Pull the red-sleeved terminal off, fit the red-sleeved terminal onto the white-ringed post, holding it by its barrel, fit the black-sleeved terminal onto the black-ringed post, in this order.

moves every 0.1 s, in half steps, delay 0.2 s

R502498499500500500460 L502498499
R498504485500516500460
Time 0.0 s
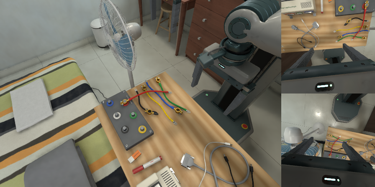C554 R518596411500600500555500417128e508541494 L550611320500600500444500583128e610542260

R491512464500540500460
R481522439500566500472
R471532417500584500500e470490421
R462540405500598500500e468488411
R454546401499608502500e470490405
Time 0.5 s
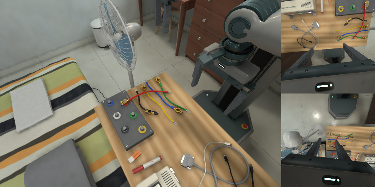C554 R516598405500600500535500406060e506541490 L550611320500600500444500583128e610542260

R448548401499616502500e472496405
R443550404499622502500e475500408
R438554409499626502500e477506409 L504498501
R435556412499630502500e480508412
R429560417499634502500e483512417
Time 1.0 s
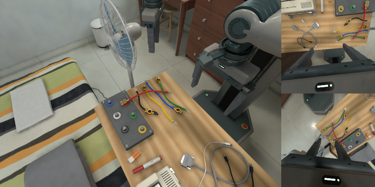C554 R504609384501600501453501412060e500539468 L550611320500600500444500583128e610542260

R428562420499636502500
R424564428499634504500
R421568433499632504500
R419572439499630504500
R420576445499626502500e492536423
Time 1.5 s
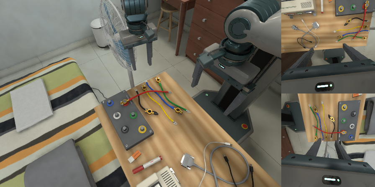C554 R491620370501600501403501476060e497541455 L550611320500600500444500583128e610542260

R420578451499620502500
R423582456499614504500
R435582466499604504500
R447578475499596504500
R464568486499574504500
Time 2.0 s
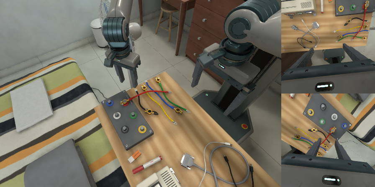C554 R474638358501600501421500562060e495550438 L550611320500600500444500583128e610542260

R479554494499548502500
R490536497498524501500
hold
hold
hold
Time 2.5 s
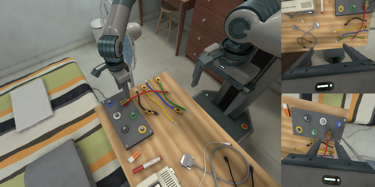C554 R469648356501600500447500585060e495556434 L550611320500600500444500583128e610542260

hold
hold
hold
R504496501
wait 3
R504500501500500500468
R509520506500502500500
R516544511
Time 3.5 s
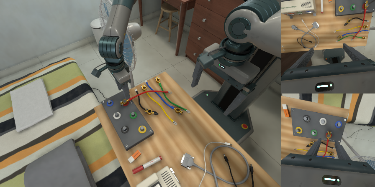C554 R469648356501600500447501585060e495556435 L550611320500600500444500583128e610542260

R517564513501504502500
R516574511
R511572505e500534484
R508566502500502500500e501536482
R504550501
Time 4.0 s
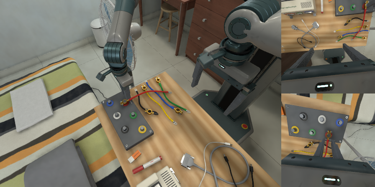C554 R471657358500600500448500586028e494561435 L550611320500600500444500583128e610542260

R502536501
R502520501
hold
hold
R502498501499500502472
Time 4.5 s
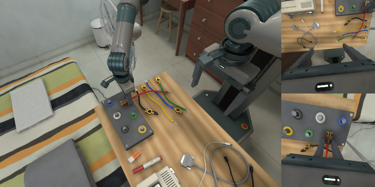C554 R471668358500600500449500586028e494566433 L550611320500600500444500583128e610542260

hold
hold
hold
hold
hold
R498494499497488503500
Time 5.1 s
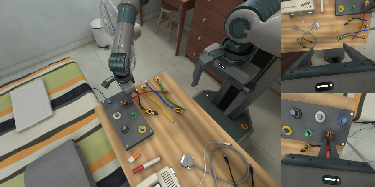C554 R472668359500600500449500586011e494566433 L550611320500600500444500583128e610542260

R497490503496476505500
R495488505494460507500
R495488505494454509500
R498486501494482507500
R502486494496518507500
R505484491496550505500
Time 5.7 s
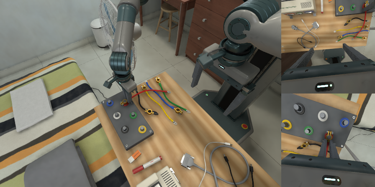C554 R471668359498600498436500577011e494566436 L550611320500600500444500583128e610542260

R505484489499558504500
R502486492498528501500
R498486499498486501500
R494486507498452501500e499496510
R494484509499438502500
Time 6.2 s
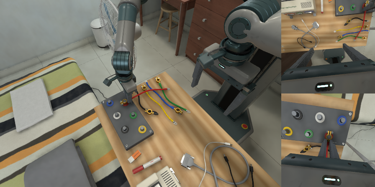C554 R472667358495600498452499588011e494565436 L550611320500600500444500583128e610542260

R496482507500450500500
R498480506499468502500
R501486504500484500500
R501490502
hold
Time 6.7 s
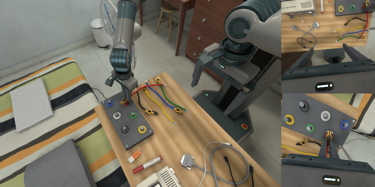C554 R471665360497600497428500570011e494564438 L550611320500600500444500583128e610542260

R502498501
hold
hold
R502464499
R498434491500498500500
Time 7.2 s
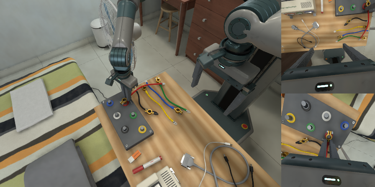C554 R471665360497600496426500567011e494564439 L550611320500600500444500583128e610542260

R481424462502498499500
R467440431503496497500 L504498501
R458480410505496497500
R455514405505496497500
R467540429
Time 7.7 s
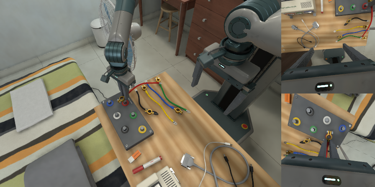C554 R468655356497600497425500567011e494560435 L551611321500600500444500583128e610542260

R480544453502498501500
R491534481
R497516495499498502500
hold
hold
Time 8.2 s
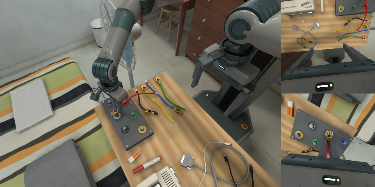C554 R462661342499600500424500565011e498568416 L550611320500600500444500583128e610542260

hold
hold
hold
R504510501
R504520501501500498500
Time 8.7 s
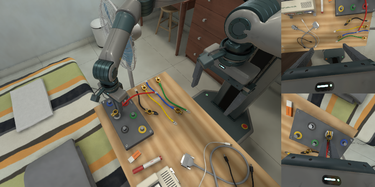C554 R461662342499600499424500565011e498568416 L550611320500600500444500583128e610542260

R502530499
R502530501503496497500
R498526501505476497500
R495524503507460496500
R499520502507482496500
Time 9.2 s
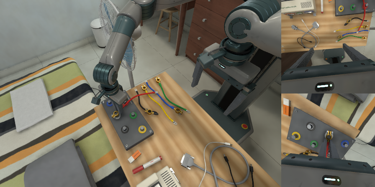C554 R461666342500600500423500564011e498571415 L551611320500600500444500583128e610542260

R505518497505520495500
R508518492503552497500
R511518491503562497500
R506516493502528499500
R498514499502484499500
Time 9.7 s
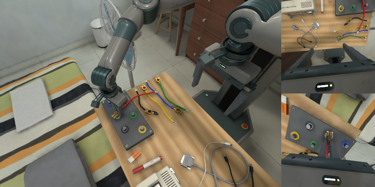C554 R462668342503600503429500570011e500575409 L551611320500600500444500583128e610542260

R493514504500446500500
R490514506500436500500
R496516501500470500500
R503516497500510500500e507508483
R506510493500526500500
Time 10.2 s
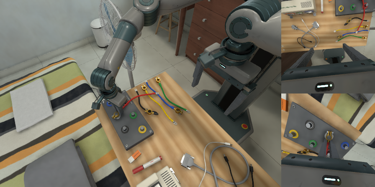C554 R461668342503600505417500556011e501576409 L551611320500600500444500583128e610542260

R505504495
R505498497498512501500
R503494497
hold
hold
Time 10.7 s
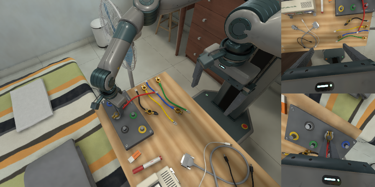C554 R461668342504600505423500564011e501574408 L550611320500600500444500583128e610542260

hold
hold
R503494497498500501514
hold
hold
hold
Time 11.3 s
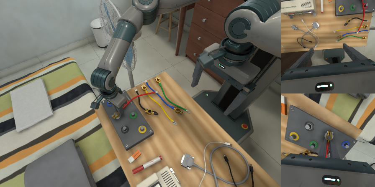C554 R461668342503600504424500565025e501574409 L550611320500600500444500583128e610542260

hold
hold
hold
hold
R501498502
hold
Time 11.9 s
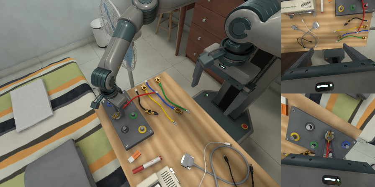C554 R461668341503600504424500565025e500573409 L551611320500600500444500583128e610542260

R501498504
hold
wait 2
R506464502500500500525
R514434502500502500500
R543414501500514500500
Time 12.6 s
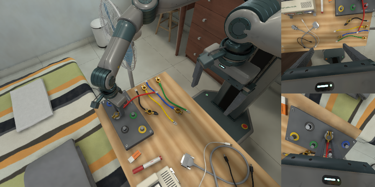C554 R461668342503600504424500565025e500573410 L550611320500600500444500583128e610542260

R578420503499530502500
R609444505499554502500
R628470504499574502500
R636494504499590502500
R636510504499598502500
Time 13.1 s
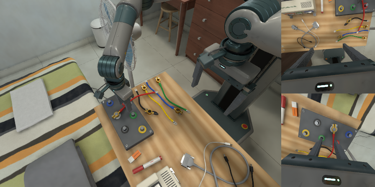C554 R473654342502600503437499577050e498562417 L551611320500600500444500583128e610542260

R631524505499600502500
R621534504499600502500e505484491
R596542503499594502500
R565542503499584502500
R537530502499558502500
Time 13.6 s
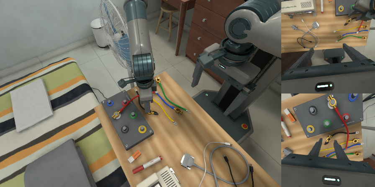C554 R500659342501600500504499600050e498555419 L551611320500600500444500583128e610542260

R518518503500532500500
hold
hold
hold
hold
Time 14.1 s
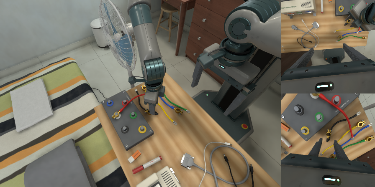C554 R504663342500600500529500596050e498556418 L550611320500600500444500583128e610542260

R486518505505502497484
R473538507511504497500
R468554510514506495500
R475560508511504497500
R486552507
R496544507
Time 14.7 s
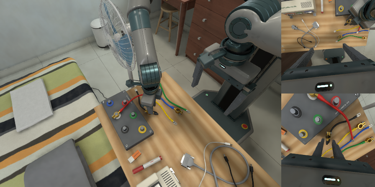C554 R501669343502600506531494595034e499562414 L551611320500600500444500583128e610542260

R501528504
R501516502
R500506500
hold
R502500501
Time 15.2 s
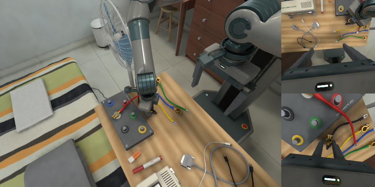C554 R499676344503600508532492594034e499566413 L551611320500600500444500583128e610542260

R502498501500500500466
hold
hold
hold
hold
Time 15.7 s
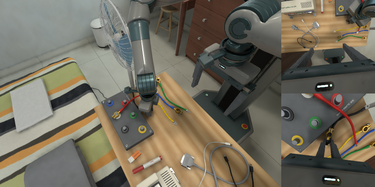C554 R499677344503600508532492594020e499567413 L551611320500600500444500583128e610542260

hold
hold
hold
R516494494
R530492489
R546494483
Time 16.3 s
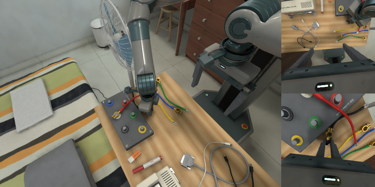C554 R500677344503600508533492594019e499567413 L551611320500600500444500583128e610542260

R547496486499500502518
R538498490
hold
hold
R499498502
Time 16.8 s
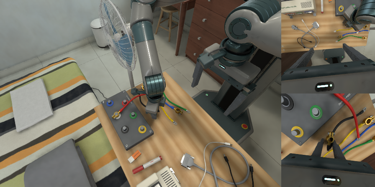C554 R507676341502600507532492594037e500566410 L551611320500600500444500583128e610542260

R484498504
R469496508
R457496513
R456498517
R465500513
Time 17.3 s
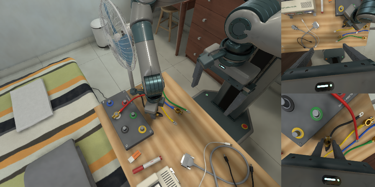C554 R504676342502600507532492594037e500566410 L551611320500600500444500583128e610542260

hold
hold
R499498502
hold
hold
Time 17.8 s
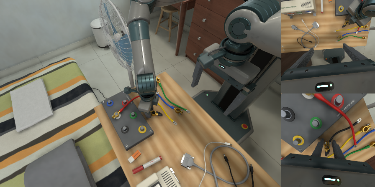C554 R499676343503600507532492594037e499567413 L551611320500600500444500583128e610542260

hold
hold
hold
hold
hold
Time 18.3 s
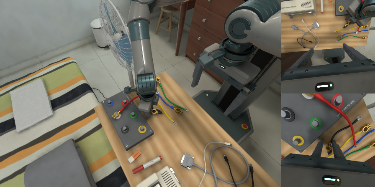C554 R499676344503600507532492594037e499567413 L551611320500600500444500583128e610542260

hold
hold
hold
hold
hold
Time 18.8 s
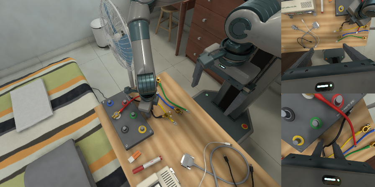C554 R499676344502600507532492594037e499567413 L551611320500600500444500583128e610542260

hold
hold
hold
hold
hold
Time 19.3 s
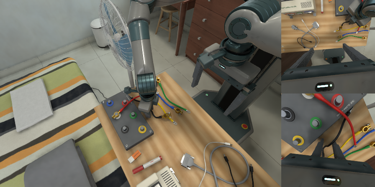C554 R499676344502600507532492594037e499567413 L551611320500600500444500583128e610542260

R502474501500500500513
R504452501
R507430496498502499500
R512426493498504501500e501452502
R526432482495510503500
R535442472493516504500
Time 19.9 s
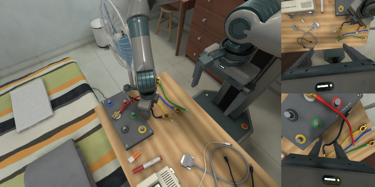C554 R499671343502600507532493594050e499563414 L550611320500600500444500583128e610542260

R540458467491518504500
R537474469491518504500
R527486478493514502500
hold
hold
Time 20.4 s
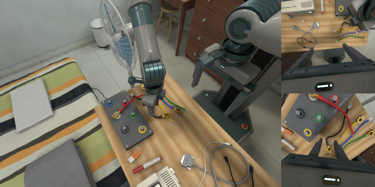C554 R505660338500600501542499591050e500554413 L551611320500600500444500583128e610542260

hold
hold
R489482524493472502500
R476464549488444507500
R469438577483416510500
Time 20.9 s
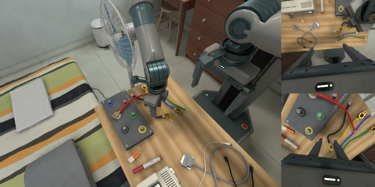C554 R507660337500600500544500590050e500554413 L551611320500600500444500583128e610542260

R473420592480400513500e478456649 L499502504500502500460
R483404599477386515500e486456666 L482522499498508499460
R498396599475378516500e497458679 L462546496495514496460
R512394592475374516500 L446566502493520494460
R520396586477374517500 L434578513494524492467
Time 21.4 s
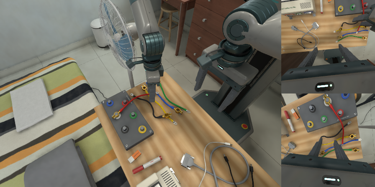C554 R501646352496599486484513598050e496547436 L549613320500600500446500584083e609543260

R530396581477376517500 L433582527494526492500
R537396576477376515500e521532643 L434582536491528494500
R546394575477376515500e523550630 L438582545491532494500
R554392577477376515500 L438584552489534493500
R556392575475376514500 L437588556489534493500
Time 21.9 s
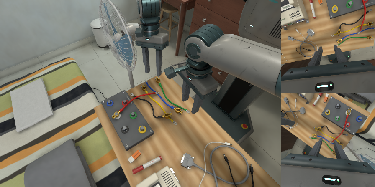C554 R506626369505595469414520548050e499544470 L536628324506600495461507592050e596552268

R562396569477378515500 L439594558489534493500
R561408558478384513500 L446598556491534494500
R554428544480394511500 L453600551491534494500
R542450530485412508500e502500507 L463594538491532494500
R527470516490444506500 L477580525493530494500
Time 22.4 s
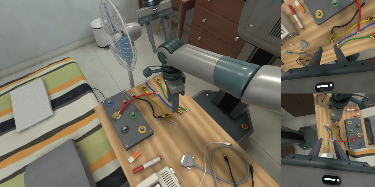C554 R517606383522591465406510466050e504550490 L524647335510599487484515598050e580562285

L489558509493524496500
R508494500498490499500 L499534504
R506496500 L502514501498508499500
hold
hold
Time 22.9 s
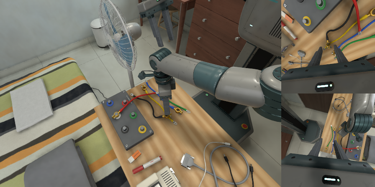C554 R520601386530590468421504438050e505550491 L520660339512597480502520598050e573571297

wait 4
R505498495 L505496497
hold
hold
hold
L504498501
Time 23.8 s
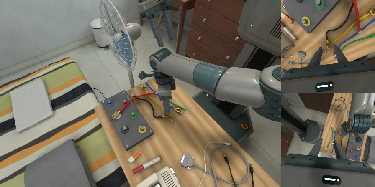C554 R521601385530590468422504438050e505550491 L520661339512597480503520598050e573572296

hold
L504498501500500500485
L505516497502496492500
L506536491504492485500
L507552489504490478500
L509556488503492480500
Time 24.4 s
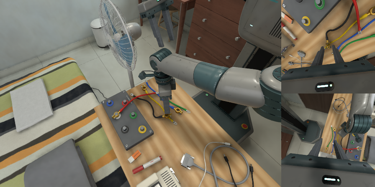C554 R521601385530590468422504438050e505550491 L520661339512597480502519598035e573572297

L513550491502494486500
L513542491
L512530493
L507518496
L505508497
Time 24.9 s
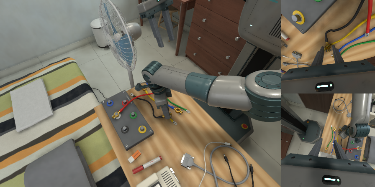C554 R521601385530590468422504438050e505550491 L521671337525595484499517599035e571581301

hold
L502500499500500500465
hold
hold
hold
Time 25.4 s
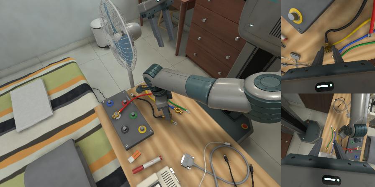C554 R521601385530590468422504438050e505550491 L522674336525595484499517599025e572582301

hold
hold
L512492487
L522480471
L536466452
L545452440
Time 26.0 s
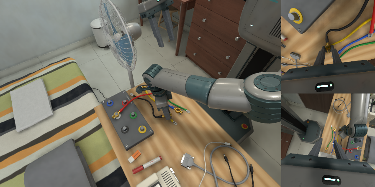C554 R521601385530590468422504438050e505550491 L522673336525595484499517599025e572582301

L549440435
L551430433504498499500
L553424442519484491500
L554418453538470483500
L553412467559454474500
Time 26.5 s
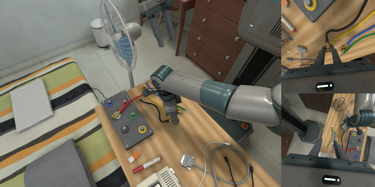C554 R521601385530590468422504438050e505550491 L530665325525596484499517599025e579575287

L550404476570446469500e573514420
L547396488582438466500
L540386498589432464500
L533378507593428461500
R504496495 L528372512598424460500
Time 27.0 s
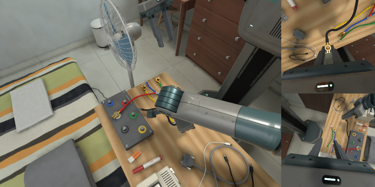C554 R521601385530590468422504438050e505550491 L540648318538588527471484594025e593574270

R509486465493500494500 L521366516600422459500e607580440
R517472430485500486500 L514362516603420457500
R525460393479500478500 L507360521605420458500
R529452371472500474500e470508421 L503360519605422458500
R534450360469500471500e469514415 L498364522602424459500
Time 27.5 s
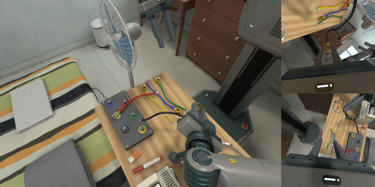C554 R521600381532588466422505438050e504550489 L545623321524539589424451542025e614587256

R537450357465500468500e470524411 L493368525598426460500
R540456360465500468500e472538414 L490382528593430461500
R541462366465500468500e475544417 L488400528587434463500
R539476388469502471500 L486428521580440466500
R533486416472502474500 L488450515568448471500
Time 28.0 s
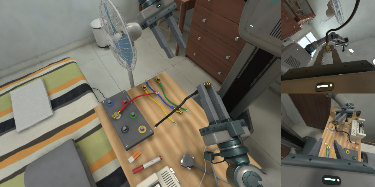C554 R528591354549572450423508436050e498553472 L544596326475474593410471468025e644606250

R524494451480502482500 L493474511547464480500
hold
hold
L501498502504498499500
R502500501
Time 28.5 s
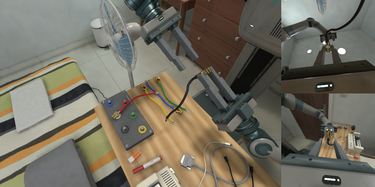C554 R533588338558554439424509435050e495561463 L541586328442448563424508436025e661627258

hold
hold
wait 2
R501498504 L501498504
hold
L501498504
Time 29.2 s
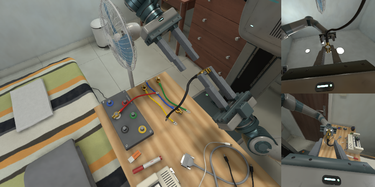C554 R533588338559553439424509435050e495562463 L541586329441447561424510435025e661628259

hold
hold
hold
R518510488500500500478
R531520477
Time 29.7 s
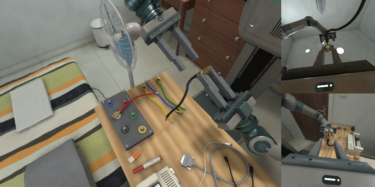C554 R533588338559553439424509435050e495562464 L541587329441447561424509435025e661628259

R540528467
R540528465
R533524470
R527518478
hold
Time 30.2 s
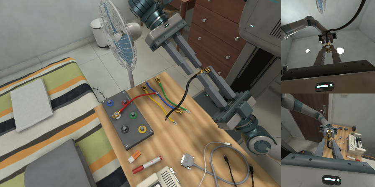C554 R538592334559553439424509435028e494563460 L541587329441447561424510435025e661628259

hold
hold
R502500501500500500472
hold
hold
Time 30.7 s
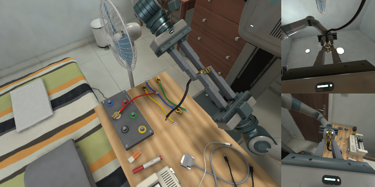C554 R541594331559553439424509435028e494564457 L541587329441447561424509435025e661628259

hold
R504496501
hold
hold
L501500502498500501517
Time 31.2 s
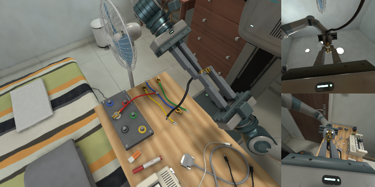C554 R541594331559553439425508435011e494564456 L541586329441447561424510436025e661628259

hold
hold
hold
R489496503502504501500 L510504492e508492494
R465490507507514498500 L526516474e530486489
R433492503518530495500 L544526454e550480484
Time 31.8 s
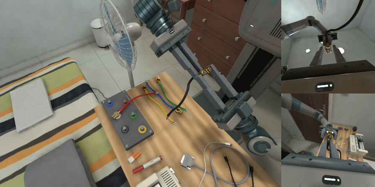C554 R541594330559553439424509435011e494563456 L541587329441447562424509436042e661628259

R404502488529552491500 L556530439e565476482
R383518472541570488500 L560526431e569470481
R370536461551586487500 L560520425e565466482
R368550458558596485500 L554514432e556466484
R368560460562604484500 L545508442e545470487
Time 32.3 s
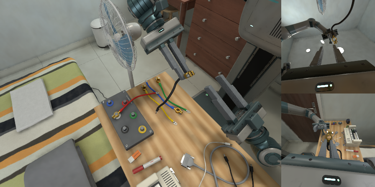C554 R528595329547559435412521456011e495556458 L549591320441448562424509436042e670624256

R371570465565610482500 L532502459
R375578470567614483500e539388357 L518498478
R382586478567614483500e545414336
R391592483566612485500
R401600490564608486500
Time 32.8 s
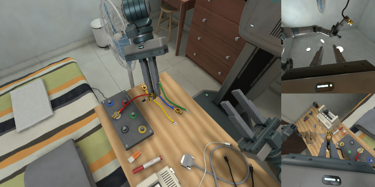C554 R502607321513582445413536533011e498535442 L557593309441448562424509436042e680618254

R416606496562602486500e537546324
R430614500555592488500e529588338
R443620503549582488500e524626359
R457628505538562492500e522636382
R469632506522538496500
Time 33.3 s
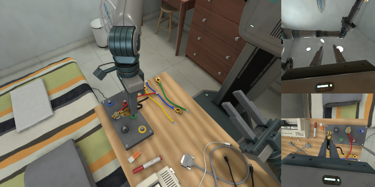C554 R482628318498598483464515592011e506534408 L557593309441447562424509436042e680619253

R480626505511518499500
R488614505
R495592505
R499568504
R499544504
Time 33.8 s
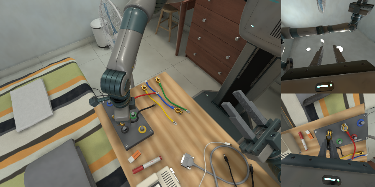C554 R475653318499600500492500600011e508556393 L557593309441447562424509436042e680618253

hold
R501508504
hold
hold
hold
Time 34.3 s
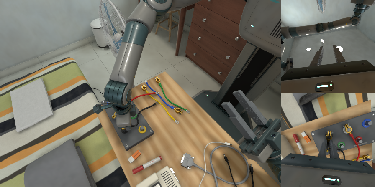C554 R475662318499600500492500600011e509563391 L557593309441447562424509436042e680618253

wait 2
R501508504
R500516506
R500524506
R498528506499496498500
R498526508500474494500
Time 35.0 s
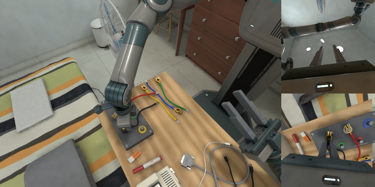C554 R475664319499600500492500600011e509564391 L557593309441447562424509436042e680618253

R497522510500460492500
R498520506500480492500
R501516498500520494500
R500516492500554494500
R499516489499564496500
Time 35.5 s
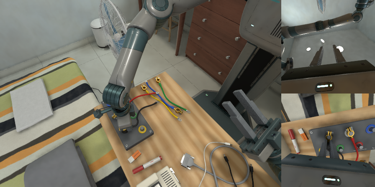C554 R475667319503600500482500598011e510570390 L557593309442447562424509436042e680618254

R499516498501528496500
R498516506501484498500
R498514514498446499500
R498514516498436499500
R497514510498470499500
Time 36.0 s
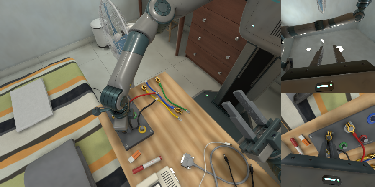C554 R475668318505600501498499600011e511572388 L557593309442447562424509436042e680619254

R498514499500510500500
R499508498500526500500
R501502498500522500500
R500496500
R499492502499506502500
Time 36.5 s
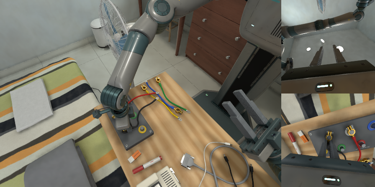C554 R475668319506600501488500599011e511573388 L557593309442447562424509436042e680618254

hold
R499490502
hold
hold
R499492502499500502514
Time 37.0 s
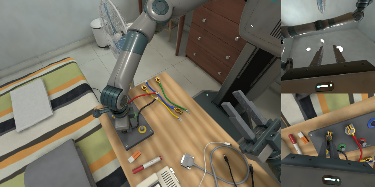C554 R475668319506600501491500600011e510572389 L557593309441447562424509436042e680618253

hold
hold
hold
R503496503
R503470503
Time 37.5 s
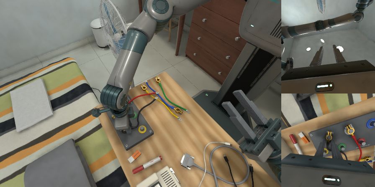C554 R474667319505600501492500600025e510571389 L557593309441447562424509436042e680618253

R503438503
R505402505e494434513
R508380508498500499540e491418516
R517372515498500499540
R526374519500500500540
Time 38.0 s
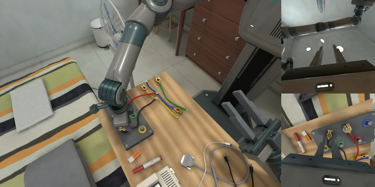C554 R475658319505600501491500600025e509566391 L557593309442447562424509436042e680618253

R533396523501500498540
R534420526501500498540
R526452519501500498525
hold
R507490506
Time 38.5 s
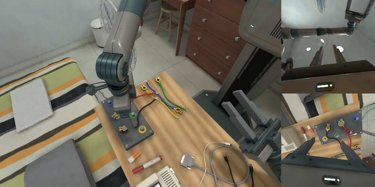C554 R480637322505600500492500600126e507547398 L557593309442447562424509436042e680619253

hold
hold
hold
hold
hold
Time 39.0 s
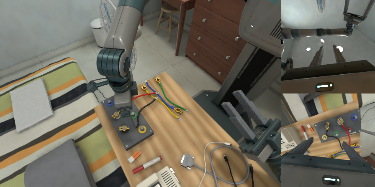C554 R481635323505600500492500600128e507544400 L557593309441447562424509436042e680619253

hold
R499498504
hold
hold
hold
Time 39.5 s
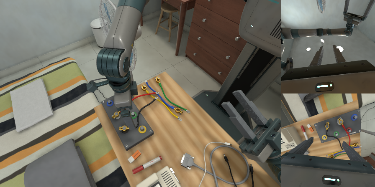C554 R481635323505600500492500600128e507544400 L557593309441447562424509436042e680619253

done
